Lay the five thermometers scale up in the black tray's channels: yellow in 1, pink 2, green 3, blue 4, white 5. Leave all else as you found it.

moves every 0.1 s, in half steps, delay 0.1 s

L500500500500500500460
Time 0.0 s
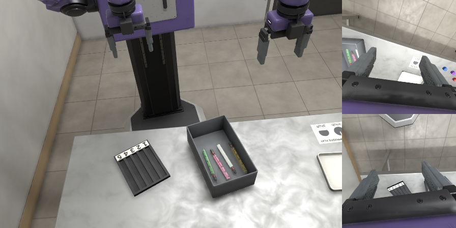C549 R461626425500600500598500519094e378563437 L563626408500600500598500519094e582568490

L492504494499500498460
L480510483497498500460
L459520462493494498460
L435530440489492496464
L415540423486490496500e455488430
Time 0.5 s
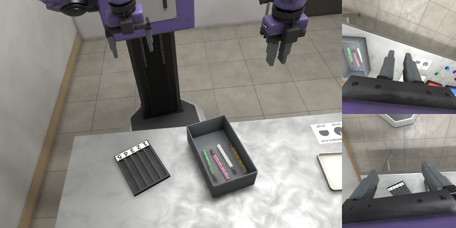C549 R462626425500600500598500519094e379563437 L559628404501600498598500521016e581567487

L403546412485488495500e447492421
L399548408483488496500e441498416
L399548408480488496500e432500416
L397550409480488496500e425504417
L397548409480488496500e421510418
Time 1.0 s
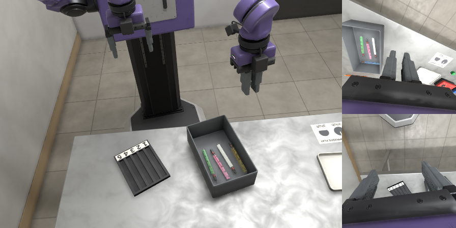C549 R461626425500600500598500519094e379563437 L540637386505599488596499529016e569566471

L397548409480488496500e414516419
L400546409480488496500e412524423
L413540422483490496500
L432532440487492498500
L456520461
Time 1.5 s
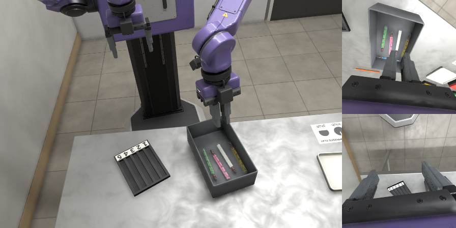C549 R461626425500600500598500519094e379563437 L520646369510597477593499537016e551569455

L479510481494498500500
hold
L499500498
hold
hold
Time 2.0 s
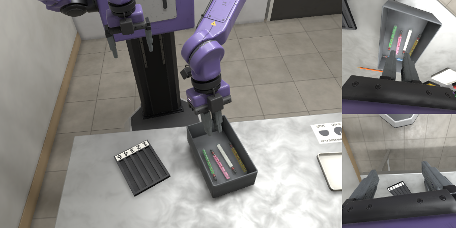C549 R461626425500600500598500519094e379563437 L516648365511596475592500539016e546571451

hold
Le520518496
Le537536491
L500500500e548550488
Le548556488
Le542560487
R498500501 L500500500500500500484e538562488
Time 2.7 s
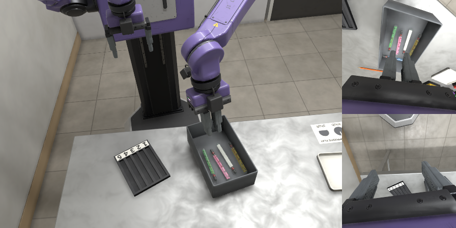C549 R461626425500600500598500519094e379563437 L516648365511596475592500538016e552578450

R484500506 L490504501500498500500e521552487
R467500510 L474510501
R432500519 L443520502500496500500
R400500528 L411530501500494500500
R396498532 L388540502501492502500e422512465
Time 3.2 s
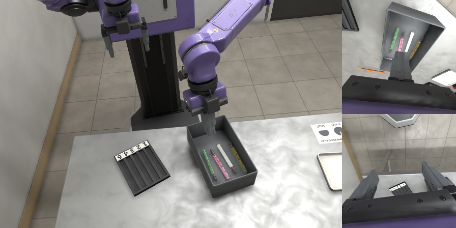C549 R457626426500600500598500519094e374565439 L513650365511596475592500540000e555587447

R413500528 L376546504501492502500e413520464
R446500518 L374548504501492502500e407528467
L376548504501492502500e400532470
L376548504501492502500e395534477
R498500501 L376548504501494502500e392540483
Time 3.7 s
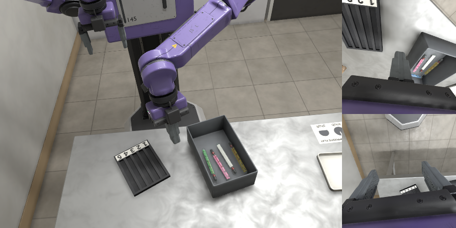C549 R441626431501600500598499519094e358570447 L488659366512597477589500545000e537591440

L378546503501494502500e393552490
L386544503501494502500e394556497
L406538502501494502500
L430530502
L457522500498498501500
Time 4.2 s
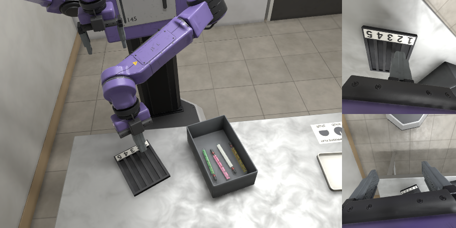C549 R441626431500600500598500519094e359570447 L464668367512597480587499549000e515601438

L479518500
L494516500
L500514500
L500510500
L500506500
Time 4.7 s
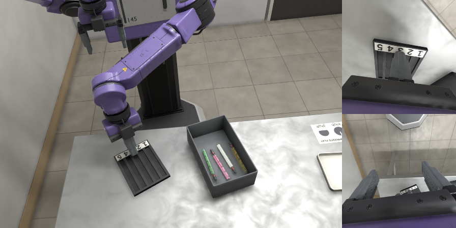C549 R441626431500600500598500519094e359570447 L459672367512597479587500550000e508605439

L501502504
L506500510
L514502519
L519502525
L522502531
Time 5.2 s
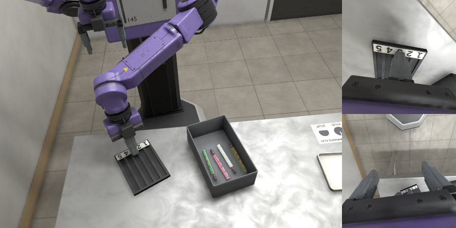C549 R441626431500600500598500519094e359570447 L459673368512597479587500550000e511603438

L523502533e547478496
L521502530e540482497
L517502525e530486498
Le518494500
L507500508
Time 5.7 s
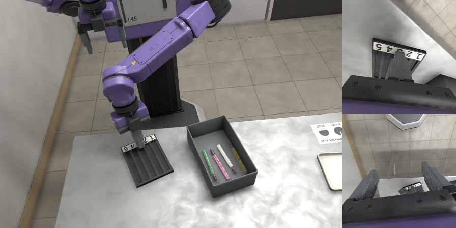C549 R441626431500600500598500519094e359570447 L463673374512597479587501550000e520598438

L503496503
L501490502
L500482500
L500478500
hold
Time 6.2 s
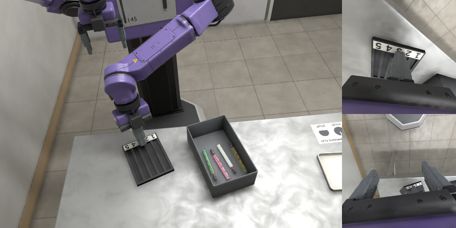C549 R441626431500600500598500519094e359570447 L464672375512597479587500550000e521597438

hold
hold
L500498500
hold
hold
L513488497500500500516
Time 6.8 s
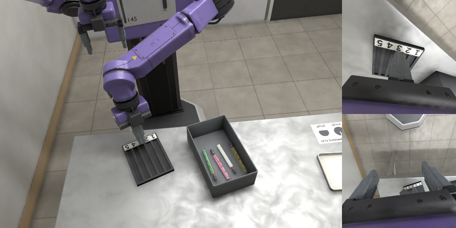C549 R441626431500600500598500519094e359570447 L464670375512597479587500550000e521596438

L529476491
L557456480499502498500
L579442471499504498500e559474507
L599436464499506498500e572476509
L612440461499506498500e577480512
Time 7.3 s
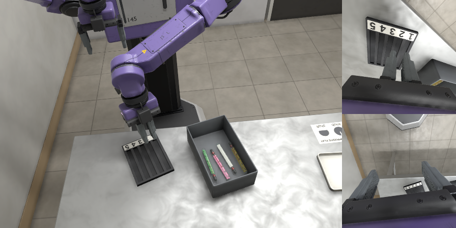C549 R441626431500600500598500519094e359570447 L473662372512597478587500549016e526593439

L621450459499506498500e576486514
L625458458499506498500e574494515
L626470456499506498500
L626482456499506498500
L619510457499506498500
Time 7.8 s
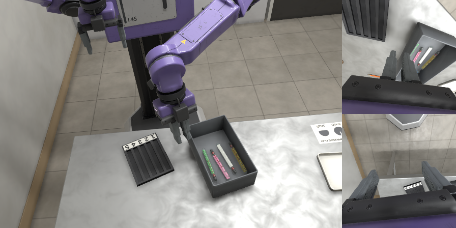C549 R441626431500600500598500519094e358570447 L498653363512597476590500545016e542590441

L609536461499506498500e546532507
L589566468499506498500e537544503
L571582475499506498500e530550501
L547580483e518544500
L529564491497504500500
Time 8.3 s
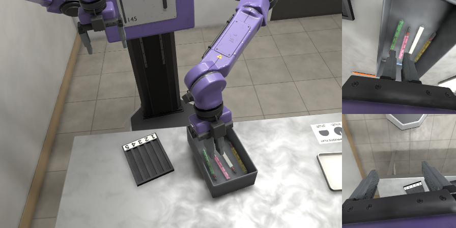C549 R441626431500600500598500519094e358570447 L518663356511596475591500541016e551597442

L515538495
hold
hold
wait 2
L500508500
L500514500
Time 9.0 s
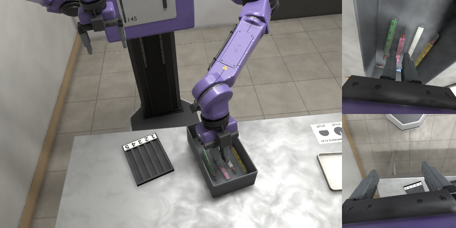C549 R441626431500600500598500519094e359570447 L521670355511596474592500539016e553601442

L500520500
L500520500
L500516500
hold
hold
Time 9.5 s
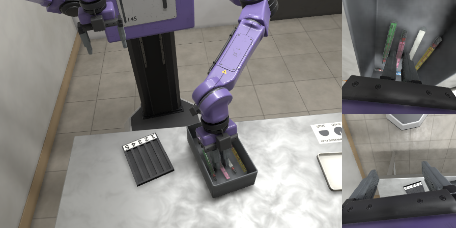C549 R441626431500600500598500519094e359570447 L521673355511596474592500539016e552602442

hold
L500498500500500500496
hold
L500498500500500500497
L500500500500500500497
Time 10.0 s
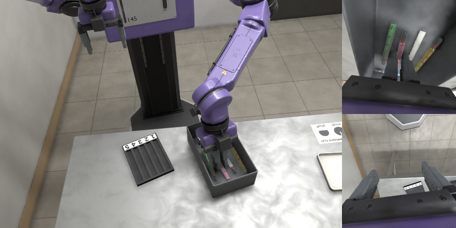C549 R441626431500600500598500519094e359570447 L521673355511596474592500539010e552602442

hold
L500500500500500500497
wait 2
L496484501
L489464502
L476430505503500500500e491470502
L461404507e483460502
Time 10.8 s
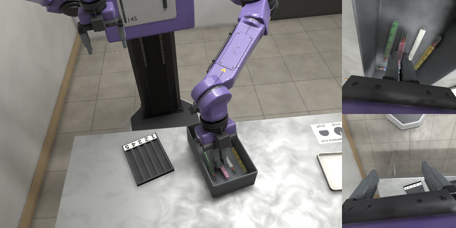C549 R441626431500600500598500519094e359570447 L520670355511596474592500539010e552601442

L435398511504500502500e469458498
L411412516504498502500e451460492
L387452519504498502500e436476487
L375492521504498502500e426494482
L372528521e422510480
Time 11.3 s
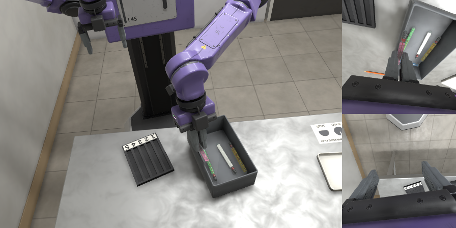C549 R441626431500600500598500519094e359570447 L504654358510597477592500540010e545594441

L377548520504500502500e422524483
L387562519
L398570517504500502500
L421564513
L443550510
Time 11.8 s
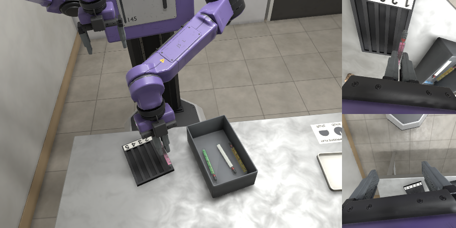C549 R441626431500600500598500519094e359570447 L480665362510597480591499540010e529598438

L468530506
hold
hold
hold
hold
L502508499498498501500
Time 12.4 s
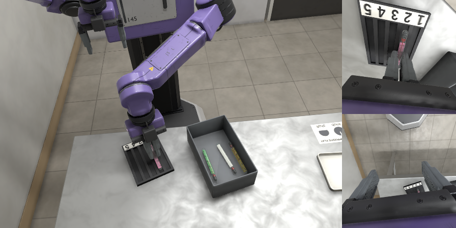C549 R441626431500600500598500519094e359570447 L474670363509598480591500540010e522601437

L503514497
L503518497
L502516499
hold
L500504500500500500503
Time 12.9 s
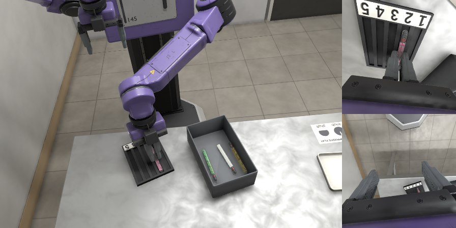C549 R441626431500600500598500519094e359570447 L475673362509598480591500541010e523603437

hold
hold
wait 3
L498490501
L501480502500500500487
L511470501e514486501
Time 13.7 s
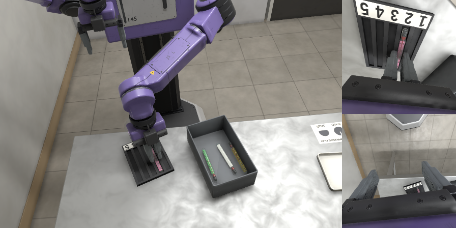C549 R441626431500600500598500519094e359570447 L474672363509598480591500541012e523602437

L528464499e530486501
L557450498499500498500
L584438496
L608434496495502497500
L624440496492502497500e600458524
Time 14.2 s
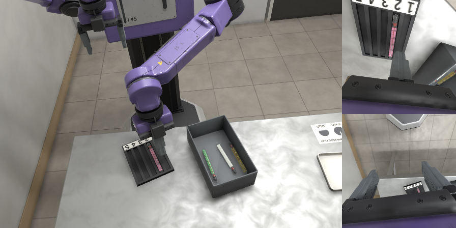C549 R441626431500600500598500519094e358570447 L482664362509597479591500541000e530598438

L632452496490502495500e607468532
L636466495488502495500e604478534
L634492495488502495500e598492537
L629518496486502493500e590504536
L612548495486502493500e576522529
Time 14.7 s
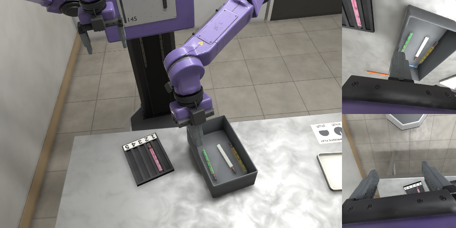C549 R441626431500600500598500519094e358570447 L508655361512595471592501540000e551591444

L592568497488504492500
L564570497490502495500
L543560497493502495500
L521536497
hold
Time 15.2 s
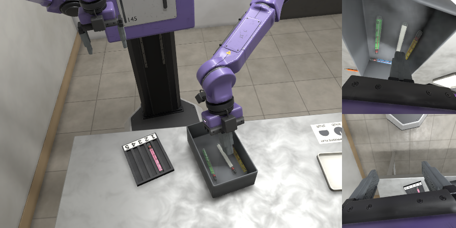C549 R441626431500600500598500519094e358570447 L527666360515592463592500538000e563596448

hold
hold
hold
L500506500
L500512500498500501500
L500516500
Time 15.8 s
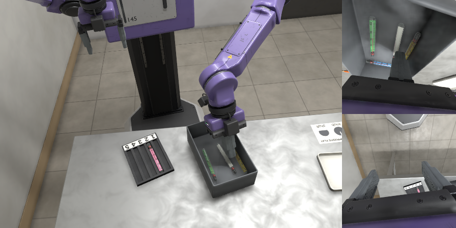C549 R441626431500600500598500519094e359570447 L528670360515591463593500538000e563597448

L500516500
hold
L498506501
L492502497
L482502494
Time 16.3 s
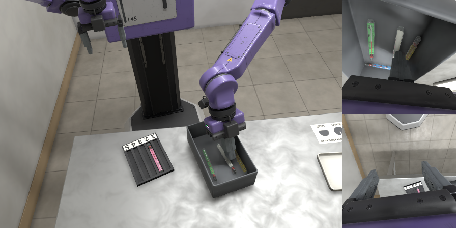C549 R441626431500600500598500519094e359570447 L528671360515591462593501538000e563598448

L472502490e480510486
L468502488
L467504486
L471504488
L481504493
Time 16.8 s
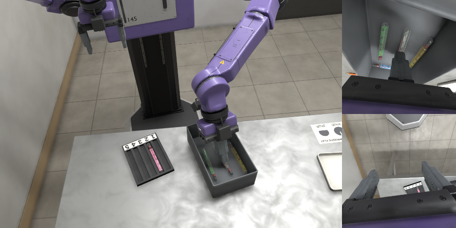C549 R441626431500600500598500519094e359570447 L522671357515591462593501538000e559599445

L490502495
L497496500
L498488501500500500516
L499488508
L502490517
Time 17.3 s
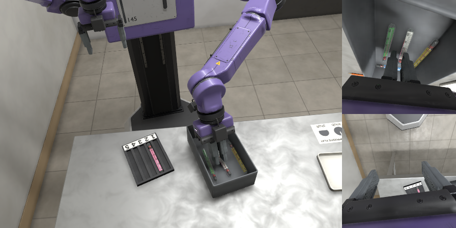C549 R441626431500600500598500519094e359570447 L520671357515591462593500538016e557598445

L503496524
L504498526
hold
L501500510
hold
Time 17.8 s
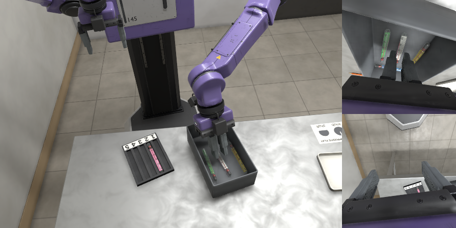C549 R441626431500600500598500519094e359570447 L521670361515591462593501538016e560596447

hold
hold
L500506500
L501514502
L500520503e500512497
L500520503e503518497
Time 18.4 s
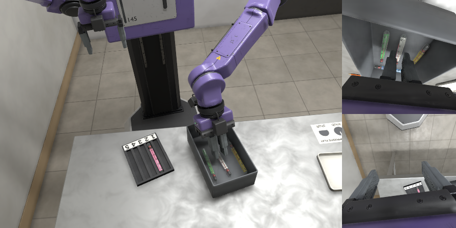C549 R441626431500600500598500519094e359570447 L521671361515591462593500538016e560596447

L500514500500502500500e502510499
L500506500e502508499
Le499500498
hold
hold
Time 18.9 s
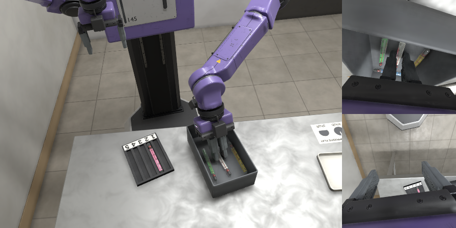C549 R441626431500600500598500519094e359570447 L521673361515591462593500537016e561598446

L500500500500500500496
hold
L500500500500500500497
hold
L500500500500500500497
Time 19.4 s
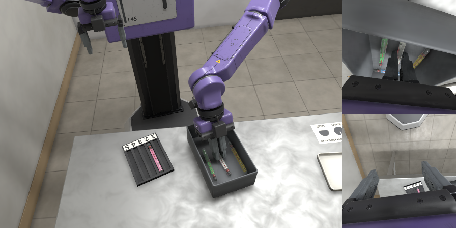C549 R441626431500600500598500519094e359570447 L521673361515591462593500537010e561598446

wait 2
L496482501
L487462501
L473426500501498502500e487468501
L455402500e477460498
L429398498504498502500e454456490
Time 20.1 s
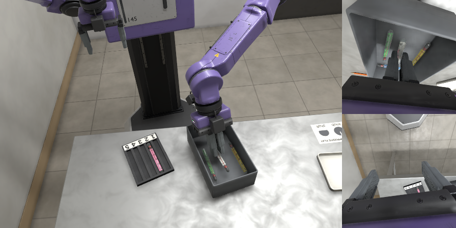C549 R441626431500600500598500519094e359570447 L518666361515591462593501538010e560595447

L404412496504498502500e433462481
L381446495504498502500e410478470
L366482495504498502500e399498466
L360510494503498503500e390514465
L360528494e386526469
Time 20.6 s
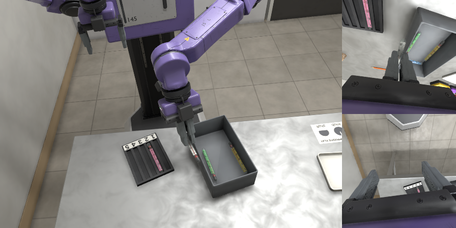C549 R441626431500600500598500519094e359570447 L496653361514593465592501539010e546589443

L364540493501498502500e382536478
L369548495501498502500e379546483
L377556496e380554490
L388562496500498503500e388560499
L412556497
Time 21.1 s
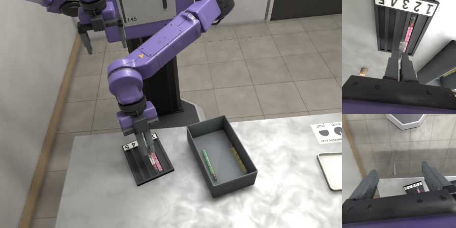C549 R441626431500600500598500519094e359570447 L469662360514593467591501540010e521597438

L438546498
L466528498498500501500
hold
hold
L500502500
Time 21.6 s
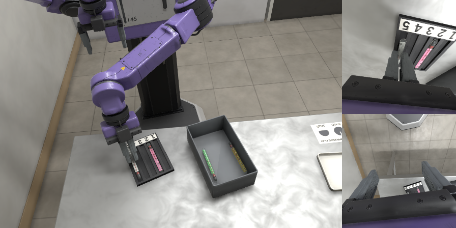C549 R441626431500600500598500519094e359570447 L459669359513594467591502541010e507605439

hold
L500500500
L502502499
L502510499
L500516500
L500518500
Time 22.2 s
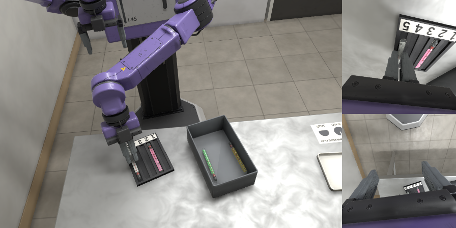C549 R441626431500600500598500519094e359570447 L459670359513593467591502541010e507605439

L500512500
hold
L500502500500500500503
hold
hold
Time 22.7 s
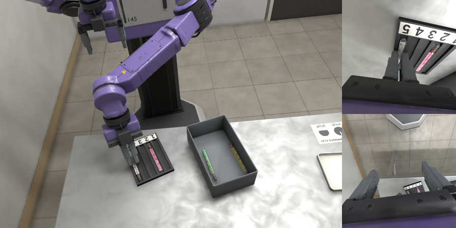C549 R441626431500600500598500519094e359570447 L459672359513593467591502541013e507607439

hold
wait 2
L500490500
L503480500500500500487
L513470499
L528464499501502502500
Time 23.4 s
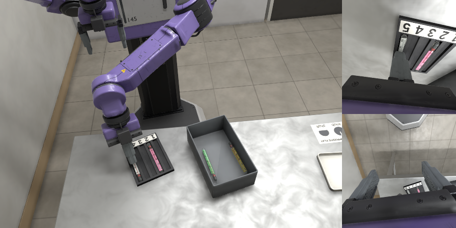C549 R441626431500600500598500519094e359570447 L459670359513593467591502541000e507606439

L557450495503504500500e566464493
L584436493504506502500e588456492
L607430492504506502500e605454496
L623434492504506502500e610456502
L630442491504508499500e606464509
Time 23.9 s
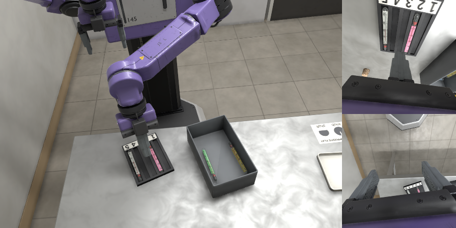C549 R441626431500600500598500519094e358570447 L473659358511594468592502538000e520598438

L634452490504508499500e602474514
L636458488506508500500e595482518
L637470490506508500500e591492519
L628500489506510500500e580506518
L611536491506510500500e567526513
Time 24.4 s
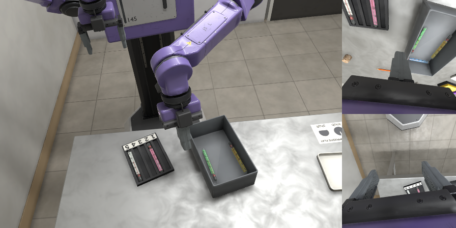C549 R441626431500600500598500519094e358570447 L501650355509595470595501532000e541593440

L578574496506510500500
L546596498506508500500
L520592499
L506574500502504499500
L501544502
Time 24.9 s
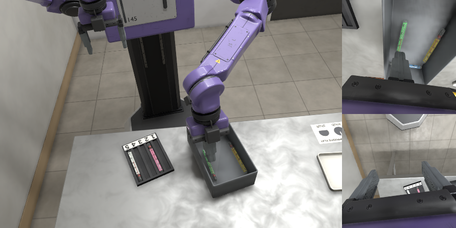C549 R441626431500600500598500519094e359570447 L514667354507596473596500527000e550601441

L501520502500502500500
L501506502
hold
hold
L500500500497500500500
L500502500493500498500e511504504
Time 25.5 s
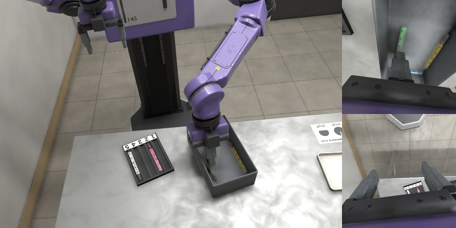C549 R441626431500600500598500519094e359570447 L514669355507596473597500526000e551602441

L500504500490500498500
L498506501489500496500
L500510500
L500514500
L500512500
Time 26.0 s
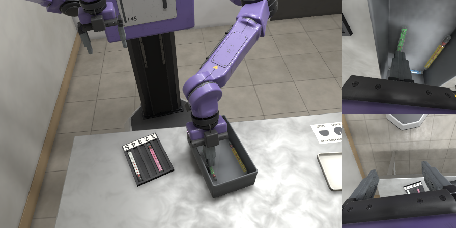C549 R441626431500600500598500519094e359570447 L514670354509594468597500526000e553602442

hold
L496504498
L490504498
L489504496
L493502498
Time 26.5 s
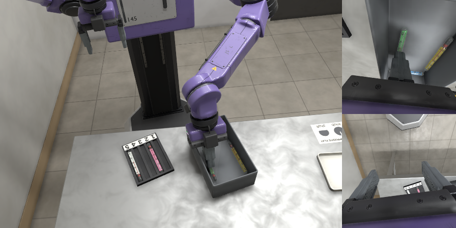C549 R441626432500600500598500519094e359570447 L513672354509594467597500526000e552602442

L499496498
L501488502498500501500
L505482509498500507500
L507480518496500511516
L504492517495500515500
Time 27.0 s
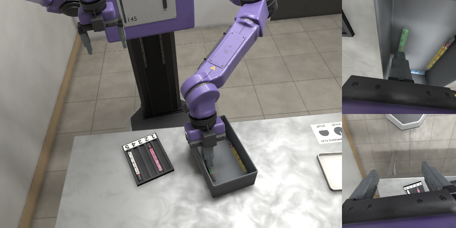C549 R441626431500600500598500519094e359570447 L513670354508594467597501526000e553601442

L495502512496500517500
L493506504
hold
hold
hold
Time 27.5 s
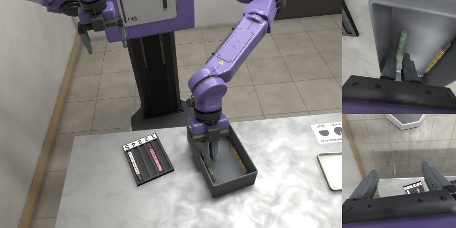C549 R441626431500600500598500519094e359570447 L512670357500594465596510526016e558601444

hold
hold
hold
L500508500
L500514500
L500520500e502518499
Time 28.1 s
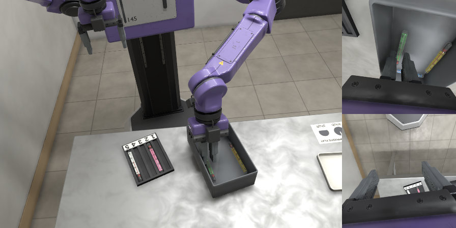C549 R441626431500600500598500519094e359570447 L512670357499594465596510526016e558601444

L500520500e502518499
L500514500e502514499
L500508500498500501500e500502500
Le500498500
L498500501
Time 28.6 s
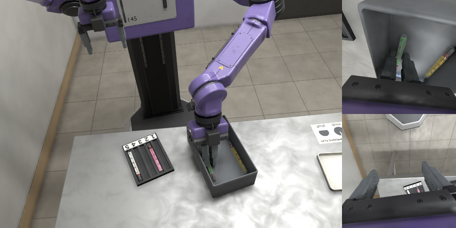C549 R441626431500600500598500519094e359570447 L512673356499593464596511526016e558604444

hold
L500500500500500500496
hold
L500500500500500500496
L500500500500500500497
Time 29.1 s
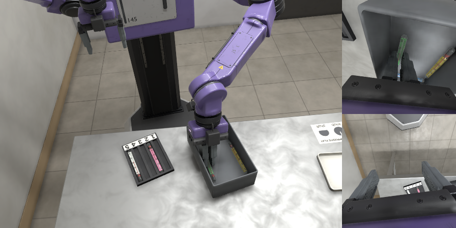C549 R441626431500600500598500519094e359571447 L512673356499593464596511526011e558603444

hold
L500500500500500500497
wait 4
L503486500500498500500
L503466500502498499500
L507434499504496499500e500474503
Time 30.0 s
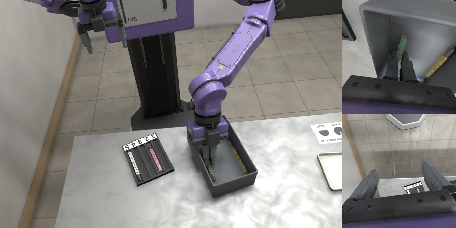C549 R441626431500600500598500519094e359571447 L512672356499593464596511526010e558602444

L506408498506494500500e495462504
L496392498507492499500e484458500
L477396501507490499500
L441438506509490498500
L410488512509490498500
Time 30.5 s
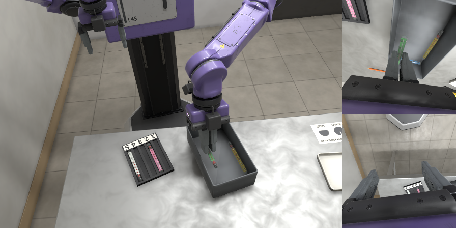C549 R441626431500600500598500519094e359570447 L511654356501595468595509531010e556596445

L388528515509492498500e420504472
L380544514507492499500e415516473
L380550514506492500500e411524474
L381550516506492500500e407528478
L387550516506494500500e408534482
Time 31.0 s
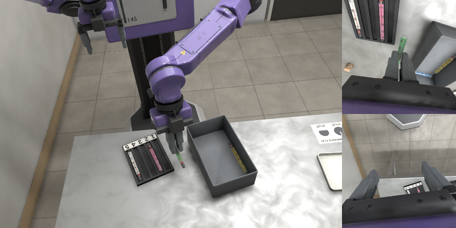C549 R441626431500600500598500519094e359570447 L488659359504596474592506537010e540596439

L394548515506494500500
L417542511
L441532509503496500500
L467518505
hold
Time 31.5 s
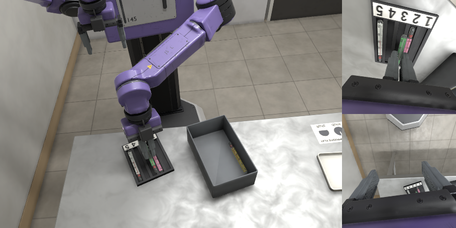C549 R441626431500600500598500519094e359570447 L470668362505597478591505541010e523602437

hold
hold
L500506500
L500514500
L500518500
L500516500
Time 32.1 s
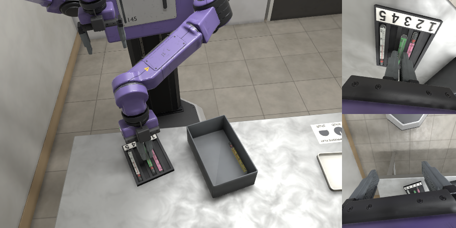C549 R441626431500600500598500519094e359570447 L469670362505597478591505541010e520603437

hold
L500504500500500500503
hold
hold
hold
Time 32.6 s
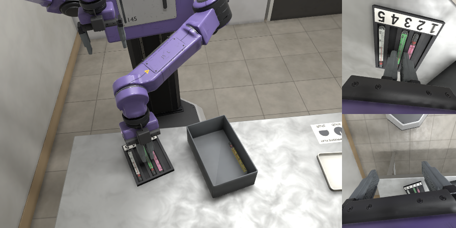C549 R441626431500600500598500519094e359570447 L469672362505597478591505542013e520604437

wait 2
L501490502
L503482500499500498487
L514472501500500497500
L530468501500502494500
L558458497503502492500
L585448497504504489500e554470504
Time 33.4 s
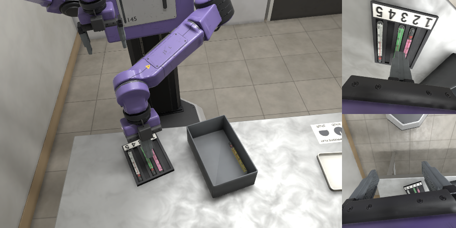C549 R441626431500600500598500519094e359570447 L472667362507597477591503541000e522602437

L610444495504506486500e566468506
L621448496504506483500e569470509
L631456495506506482500e569476512
L635466494506506482500
L638476494506506482500
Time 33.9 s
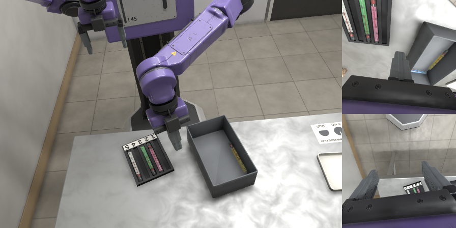C549 R441626431500600500598500519094e358570447 L497656361517596480593491537000e537594439

L638488494504506480500
L631508495504506480500e556506512
L621528496504506480500
L602556496506506482500
L585570495504506483500
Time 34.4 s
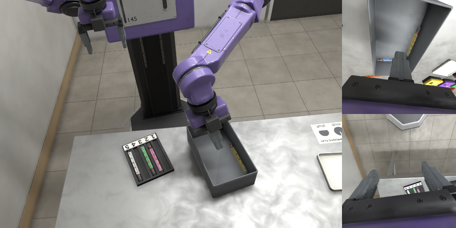C549 R441626431500600500598500519094e358570447 L524659359529594481592478532000e548595442

L561570497504504486500
L540556500501502489500
L521534500
L508516501500502497500
hold
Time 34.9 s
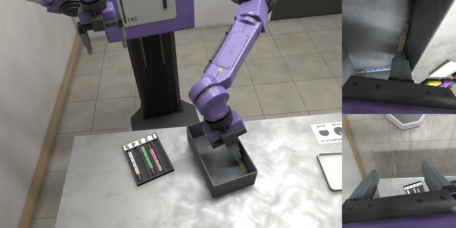C549 R441626431500600500598500519094e359570447 L532669359535592482591471530000e550599441

hold
hold
L498506501
L498512501
L498516501500502500500
L500516500e504516499
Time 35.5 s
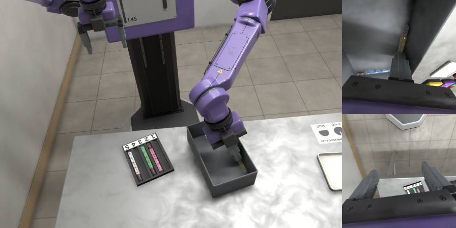C549 R441626431500600500598500519094e359570447 L532671359535592482591471529000e550600441

Le504514499
L500506500
L496504498
L489504496
L482506494
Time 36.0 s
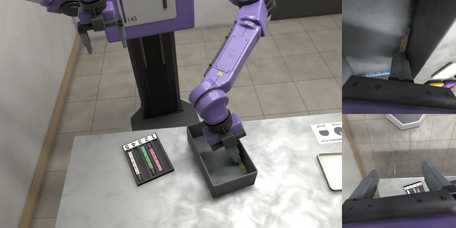C549 R441626431500600500598500519094e359570447 L532672359535592482591471529000e550602441

L481506493
L485504495
hold
L497494500
L500488500
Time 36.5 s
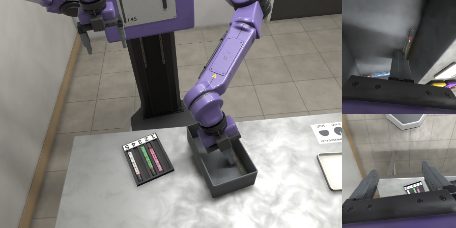C549 R441626431500600500598500519094e359570447 L529673358535592482591471529000e547602440

L503484500500500503500
L505486503498500507500
L512488505496500514500
L518490506493500519500
L518490506493500519500
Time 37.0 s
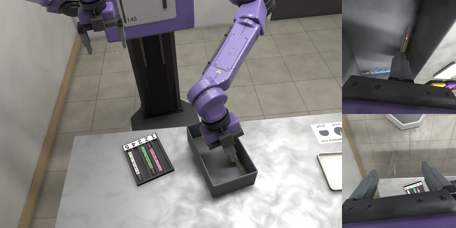C549 R441626431500600500598500519094e359570447 L530670358531593481593476529000e550601441

L514492504495500515500
hold
hold
hold
hold
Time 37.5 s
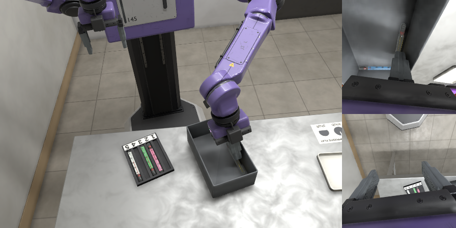C549 R441626431500600500598500519094e359570447 L532669359523595478594484530000e556599444

L501500502
hold
L501502502
L501508502500498500500
L500514503
L500518503
L500516503
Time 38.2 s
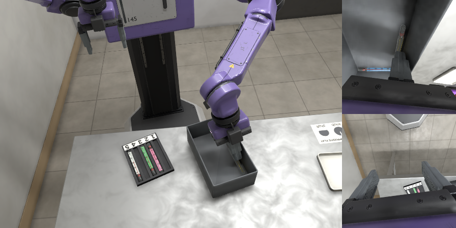C549 R441626431500600500598500519094e359570447 L532670359523595478594484530000e557600444

L500510500
L496504498
L489504496
L482504494
L475506493e484514490
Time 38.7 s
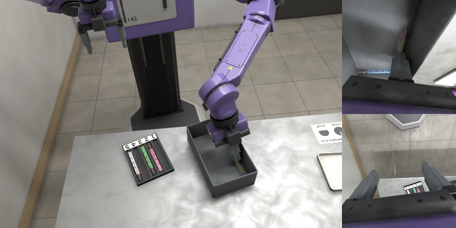C549 R441626431500600500598500519094e359570447 L531672359523595478594484531000e556600444

L474506491e481514490
L474506491
L481504493
L488504495
L495500497
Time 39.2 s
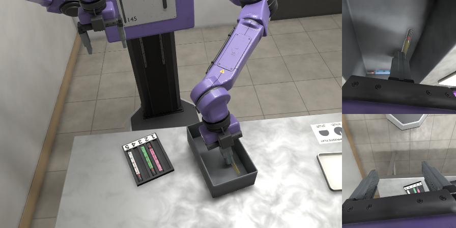C549 R441626431500600500598500519094e359570447 L526672357523595478594484531000e552602442

L499490498
L503486500500500503500
L504486502498500507500
L510490505495500512500
L517492507493500519500
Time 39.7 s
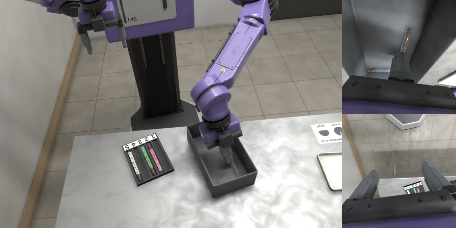C549 R441626431500600500598500519094e359570447 L526671357521595478594486531000e552601442

L522492507493500522500
L521492506493500519500
L514494504496500514500
hold
hold
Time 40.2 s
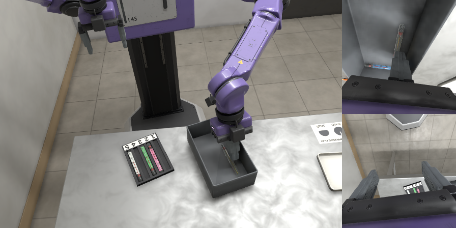C549 R441626431500600500598500519094e359570447 L530669358509596474595499531000e561601446

hold
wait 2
L498506501
L497512500500502500500
L496518498
L497516500
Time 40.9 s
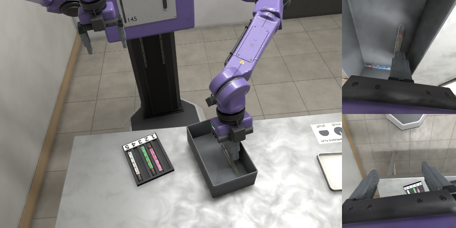C549 R441626431500600500598500519094e359570447 L530670358508596474595500531000e562601447

L497512500
hold
L493504498
L486502496
L481502493
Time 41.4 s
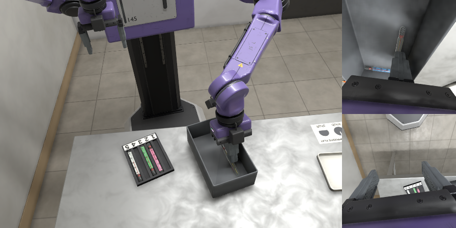C549 R441626431500600500598500519094e359570447 L529672358508596474595500530000e561602446

L479504494
L486504496
L493502498
L497496500e500502500
L500488503500500500516e505500503
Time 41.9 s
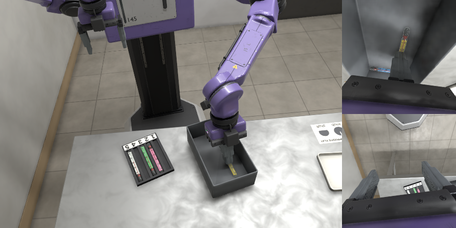C549 R441626431500600500598500519094e359570447 L526672357508596474595500530000e559602445

L501488510
L500490518
L500496518
hold
L501498504
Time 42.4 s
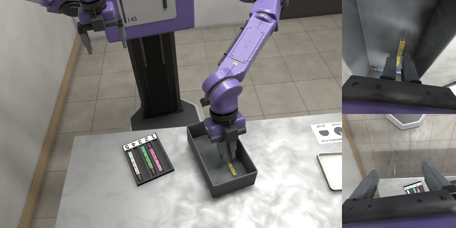C549 R441626431500600500598500519094e359570447 L526670359508596473595500530016e561601446

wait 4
L500500500
hold
hold
L500508500
L500514497
L500520497500498500500
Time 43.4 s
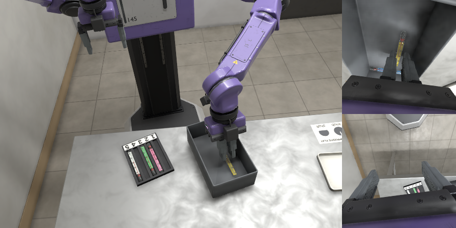C549 R441626431500600500598500519094e359570447 L526671360508596474595500530016e561601446

L500518497
L500514500
hold
hold
hold
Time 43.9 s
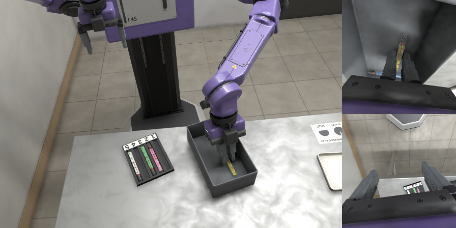C549 R441626431500600500598500519094e359570447 L526674359508596474595500531016e560602446

L502500499500500500496
hold
L500500500500500500496
L500500500500500500497
hold
L500500500500500500497
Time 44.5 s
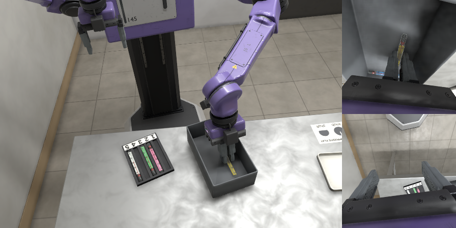C549 R441626431500600500598500519094e359570447 L526674359508596474595500531010e560602446

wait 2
L494484502
L487464503501498502500
L468432506504496502500e487474498
L448410508505494503500
L423404512507494502500
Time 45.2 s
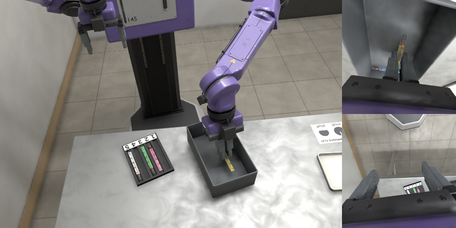C549 R441626431500600500598500519094e359570447 L522665360508597475594501533010e559598445

L400416513507494502500
L381446516507494502500e428472478
L370474515505494503500e420488475
L368508516507494505500e415504473
L376534515507494505500e414516474
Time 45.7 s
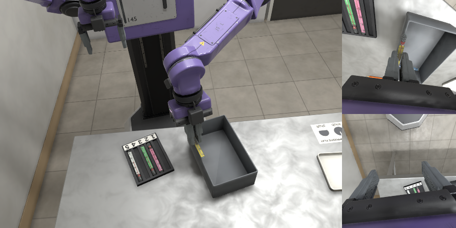C549 R441626431500600500598500519094e359570447 L501654363507598480593501537010e548593442

L391558515505494503500e421528476
L408572513505494503500e435540483
L433570511504494502500
L454558508
L476536505501498502500
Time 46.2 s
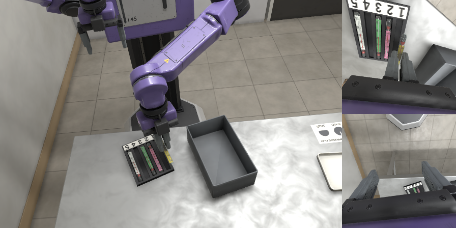C549 R441626431500600500598500519094e359570447 L481666366506599484591501541010e532598438

hold
hold
hold
hold
L502506499498500501500
L500514500497500503500
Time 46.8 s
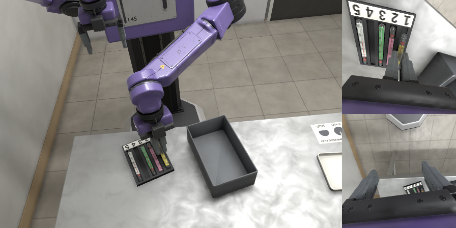C549 R441626431500600500598500519094e359570447 L479669366506599485591501541010e530601437

L500518500
L500516500
L500510500
L500506500500500500503
L500502500
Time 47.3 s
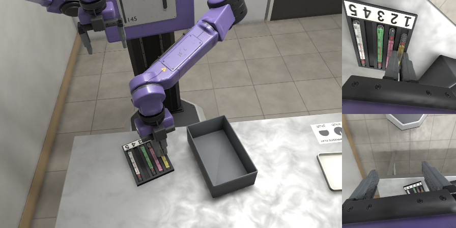C549 R441626431500600500598500519094e359570447 L479672366505599484591502541010e530601437

hold
hold
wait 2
L500490500
L500480500500502500487
L506476498497506500500
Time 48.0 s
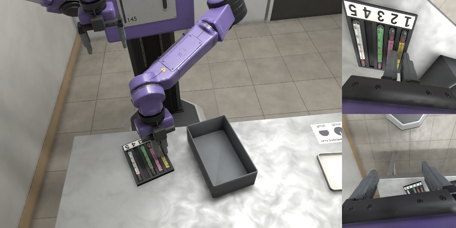C549 R441626431500600500598500519094e359570447 L479672366505599484591502541013e530601437

L510476494497512500500
L522472486495524497500
L530466479492534497500e532494504
L539462474489542494500e539494506
L543460473489546494500e545496509
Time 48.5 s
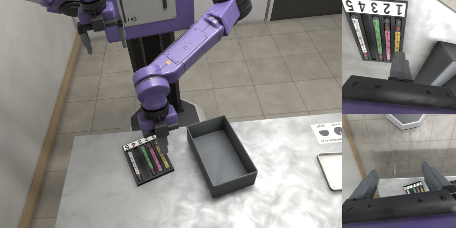C549 R441626431500600500598500519094e359570447 L482666364504598479596502528000e533599438

L546462473489548494500
L549466471489548494500
L549472471489548494500
L552476471489548494500
L553480470488548495500
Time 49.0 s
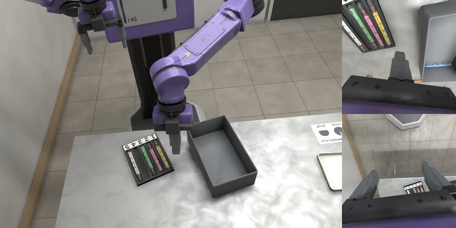C549 R441626431500600500598500519094e359571447 L492659358499596471600499493000e543598439

L556484470486548493500e546516510
L556486470486548493500e543520510
L556486470488548492500e539520511
L556484470489548494500e533516511
L554484471489548494500e530518511
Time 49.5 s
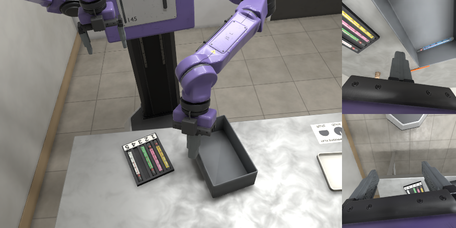C549 R441626431500600500598500519094e359570447 L503655351492593464591492460000e552601442

L556486473489546494500
L554488471489546494500
L551492474488546495500
L549498474488546495500
L544508478488546495500
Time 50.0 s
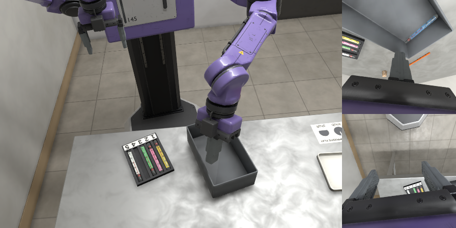C549 R441626431500600500598500519094e359570447 L514653345483591461573485433000e557604443

L537518478489544494500
L532528482489542494500
L528534484489540494500
L525540486489540494500
L522542486490538495500e490538498
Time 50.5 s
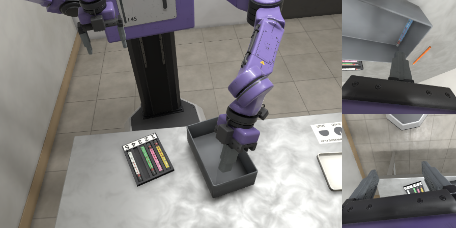C549 R441626431500600500598500519094e359570447 L522658341474588461545475414000e558611444

L519538489492534497500
L513530491495526497500
L508518493
L503508497
hold
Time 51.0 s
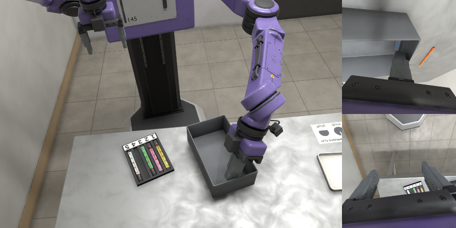C549 R441626431500600500598500519094e359570447 L525664339469587463530471409000e555615443

hold
hold
L500514500
L500530500499500498500
L502544499
L502544499
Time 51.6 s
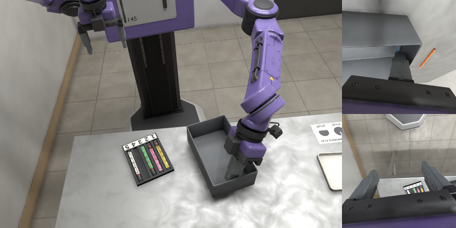C549 R441626431500600500598500519094e359570447 L525667339470587462529471409000e555616443

L502532499
hold
L497506508
L494504518
L491506526
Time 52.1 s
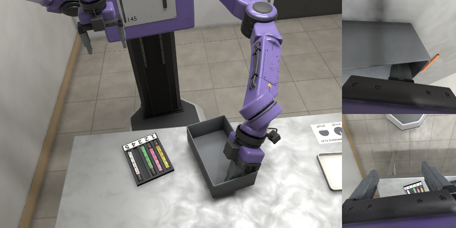C549 R441626431500600500598500519094e359570447 L525672340470587462529470409000e555618443

L491506526
L493504519
L496502511
L498494504
L500484500
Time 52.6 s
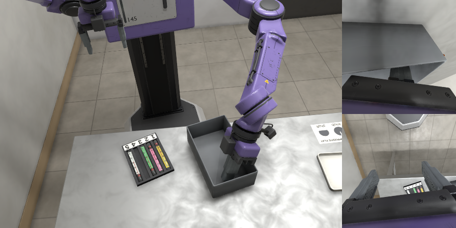C549 R441626431500600500598500519094e359570447 L523673344470587462530470409000e561618446

L503474492504500502500
L507468483508500503500
L507466475510500505500
L508468472510500505500
L504478480507500502500
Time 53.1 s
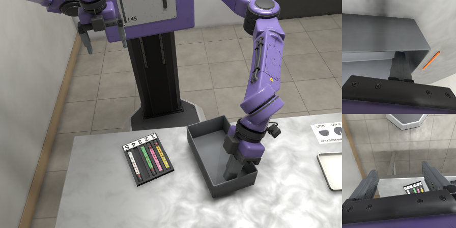C549 R441626431500600500598500519094e359570447 L525667340468588466530475408000e554615442

hold
hold
hold
hold
hold
L493508504497502497500
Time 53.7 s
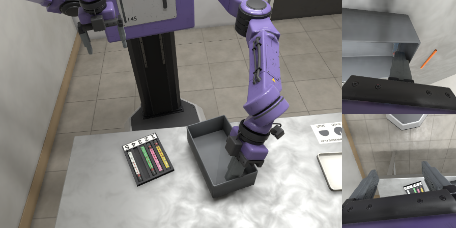C549 R441626431500600500598500519094e359570447 L525665339468589468530477407000e550614440

L484518506495506491500
L486526502494508487500e505514503
L489528494493510485500
L496526490
L498522491
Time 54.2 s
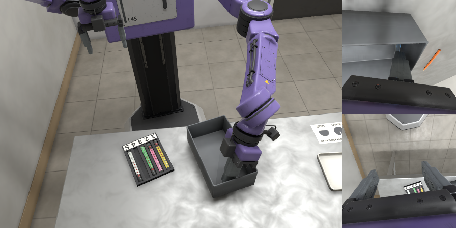C549 R441626431500600500598500519094e359571447 L523668339472590466525472407000e551616441

L500516497
hold
L498504510
L496506520
L494506529
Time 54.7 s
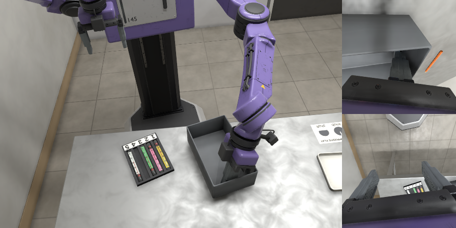C549 R441626431500600500598500519094e359571447 L522671339473590465523471407000e549617441

L492508533
L493508535
L493508532
hold
hold
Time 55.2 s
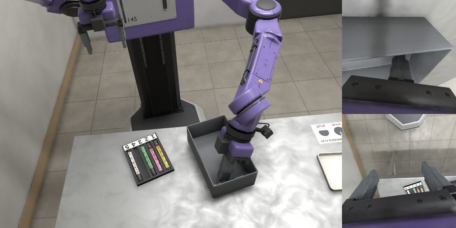C549 R441626431500600500598500519094e359571447 L521672345473590465523470407000e560617445

L500496503
L501486502
L503470497503500500500e495492497
L508458493504500502500e489490494
L512456487508500503500
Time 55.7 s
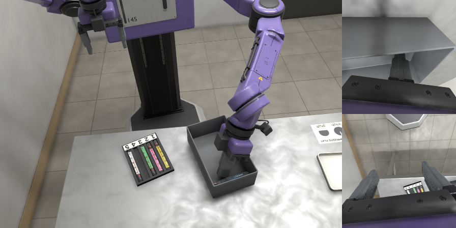C549 R441626431500600500598500519094e359570447 L521670346473590466523471407000e560616445

L520460483511500504500
L514472485510500502500
L509486492
L503496497503500500500
hold
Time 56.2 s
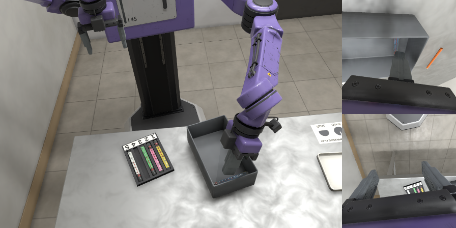C549 R441626431500600500598500519094e359570447 L524664343472591471523477406000e554614442

hold
hold
L500512500501496504500
L501524502505494509500
L503534503508490512500
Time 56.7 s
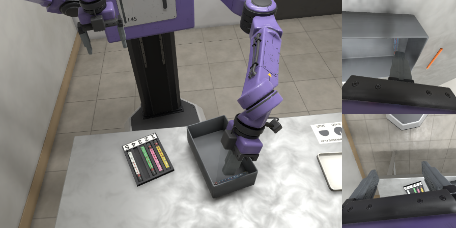C549 R441626431500600500598500519094e359570447 L524664343471591471524478406000e554614442

L500536503509490513500
L498532501
L498526501502496506500
L500516500
L501508502
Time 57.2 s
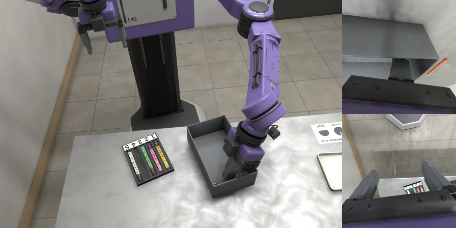C549 R441626431500600500598500519094e359570447 L524671344466590474531484406000e552617441

L500502506
L496504511
L496504511
L498502507
L500494503
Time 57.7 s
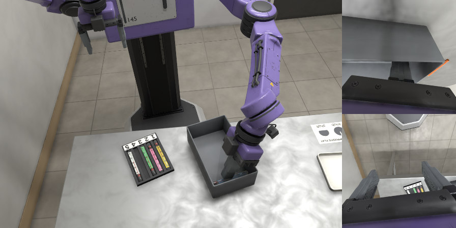C549 R441626431500600500598500519094e359570447 L523671345466590473531484406000e554617443

L500486500500500500516
L503472500501500502500
L506464500504500502500
L513460502507500502500
L515462502510500502500
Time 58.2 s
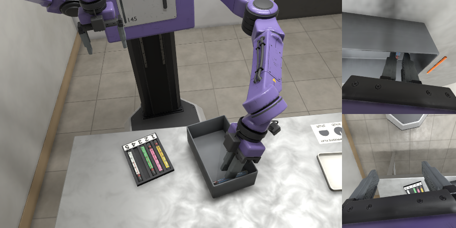C549 R441626431500600500598500519094e359570447 L524666345465590475531486406016e554615442

L513472502
hold
hold
hold
hold
L500510497
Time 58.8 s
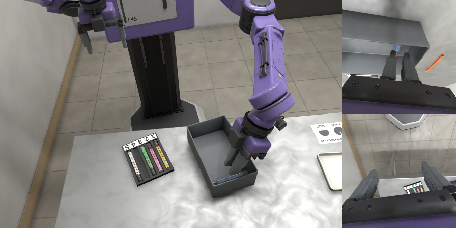C549 R441626431500600500598500519094e359570447 L526663346465591478531489406016e553613441

L500524497
L502540499501500502500
L500548500
L500546500
L500536500
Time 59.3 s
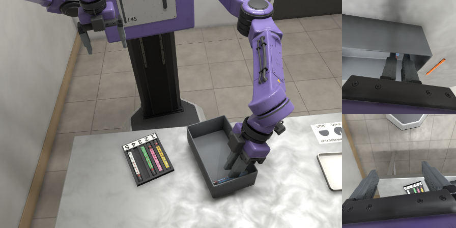C549 R441626431500600500598500519094e359570447 L526668345464591478531490406016e551615441

L500524500
hold
hold
hold
L500498500500500500496
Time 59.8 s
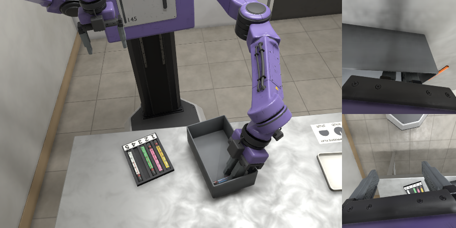C549 R441626431500600500598500519094e359570447 L526673345464591478531490406016e550617441

hold
L500498500500500500497
L500500500500500500497
hold
L500500500500500500497
hold
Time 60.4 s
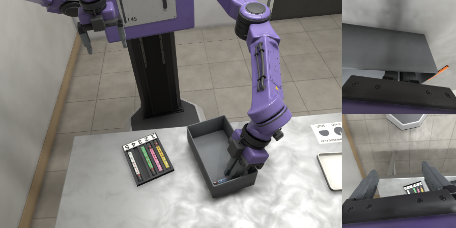C549 R441626431500600500598500519094e359570447 L526673345464591478531490406010e550617441

hold
L500490500500496500500e507500502
L500476500500488500500e519496507
L502452499503476500500e526484509
L502434499503466500500
L502422499503458500500
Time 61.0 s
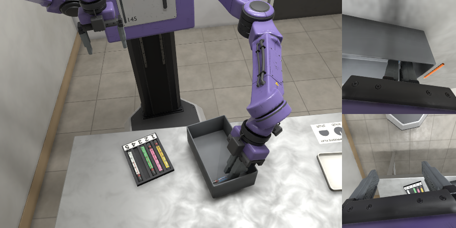C549 R441626431500600500598500519094e359571447 L526667345467591475541491409010e554615442

L494422500504454502500
L484432503506454500500
L473446505506454500500
L457464508506454500500e504470505
L445478510504454502500e500474503
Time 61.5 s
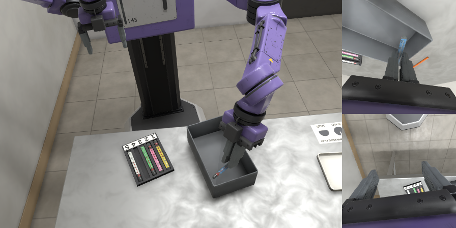C549 R441626431500600500598500519094e359571447 L523654345475592469566493425010e557608444

L432492514504454502500e490482495
L425502515504452502500
L419508517506452500500
L416514520506452500500
L416514520504454499500
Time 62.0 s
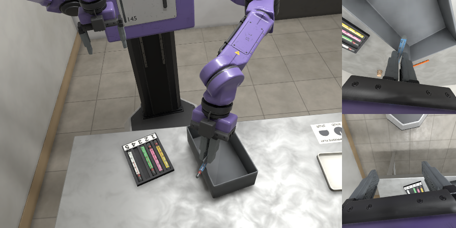C549 R441626431500600500598500519094e359570447 L509654348486593465587496452010e555603443

L416512520503454500500
L416512520503454500500e440486483
L416512520504452502500
L416514520504452502500
L418516518506452500500
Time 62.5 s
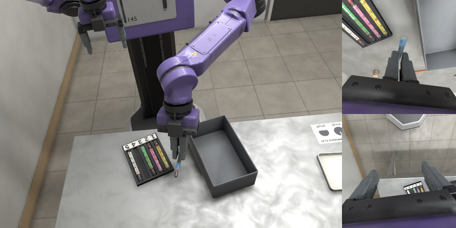C549 R441626431500600500598500519094e359570447 L492656352497594465599497483010e544599440

L421520519506454500500
L424522519503456500500
L429528519503458500500e417516493
L432532519503458500500
L436538518504458502500
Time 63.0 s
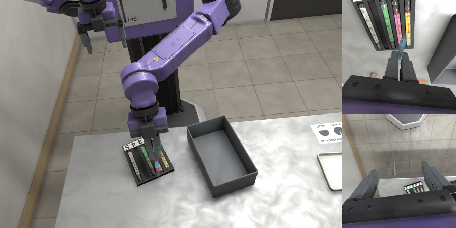C549 R441626431500600500598500519094e359570447 L476661356508595469599497516010e526598438

L441538517503460500500
L452534515503468500500
L464526510501476502500
L480514507
L491506502500494500500
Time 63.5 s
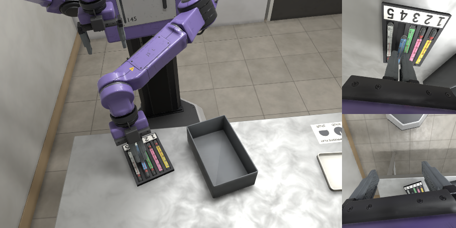C549 R441626431500600500598500519094e359570447 L465668359514596474592497539010e510604439

hold
hold
hold
hold
L498508501
L500514503
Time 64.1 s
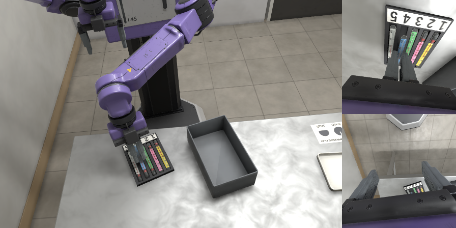C549 R441626431500600500598500519094e359570447 L464668359515596474591497540010e508605439

L500518503
L500516500
hold
L500504500500500500503
hold
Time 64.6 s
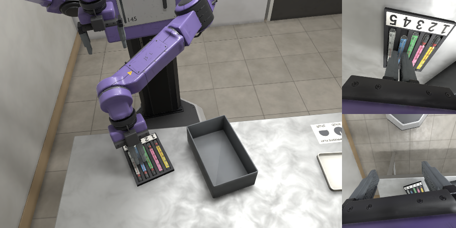C549 R441626431500600500598500519094e359570447 L464671360515596474591497540011e507607439

hold
hold
L500484500
L501464502
L496432511503500503500
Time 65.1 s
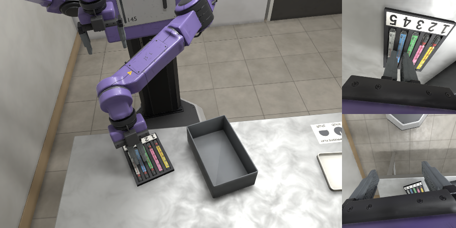C549 R441626431500600500598500519094e359570447 L464670360515596474591497540013e508606439

L490406522508500506540e514454501
L480394544518500511540e517450504
L473396558524500516540e517456504
L473416558524500516540
L478438545519500513526
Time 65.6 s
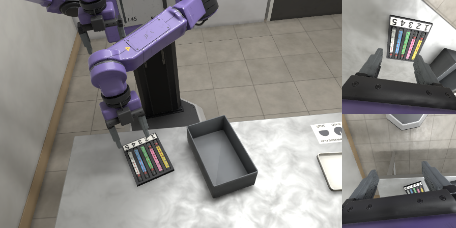C549 R441626431500600500598500519094e359570447 L461652367508598483592499540083e511597439

L487464527512500508500
L493484514
hold
hold
hold
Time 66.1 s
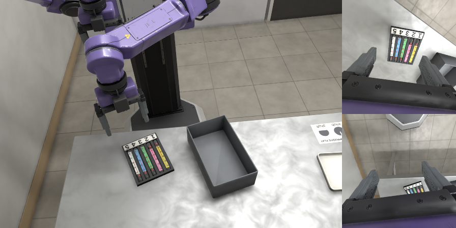C549 R441626431500600500598500519094e359570447 L459646371504599490592500540094e512594440

hold
hold
hold
hold
hold
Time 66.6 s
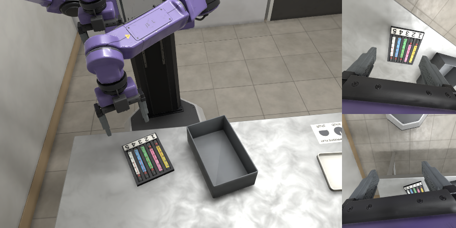C549 R441626431500600500598500519094e359570447 L459646371504599490592500540094e512594440

hold
hold
hold
hold
hold
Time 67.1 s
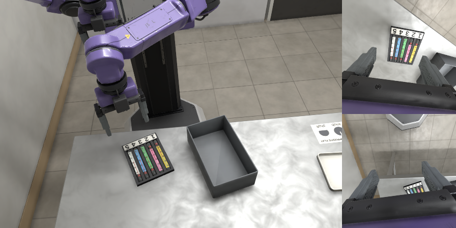C549 R441626431500600500598500519094e359570447 L459646371504599490592500540094e512594440

done
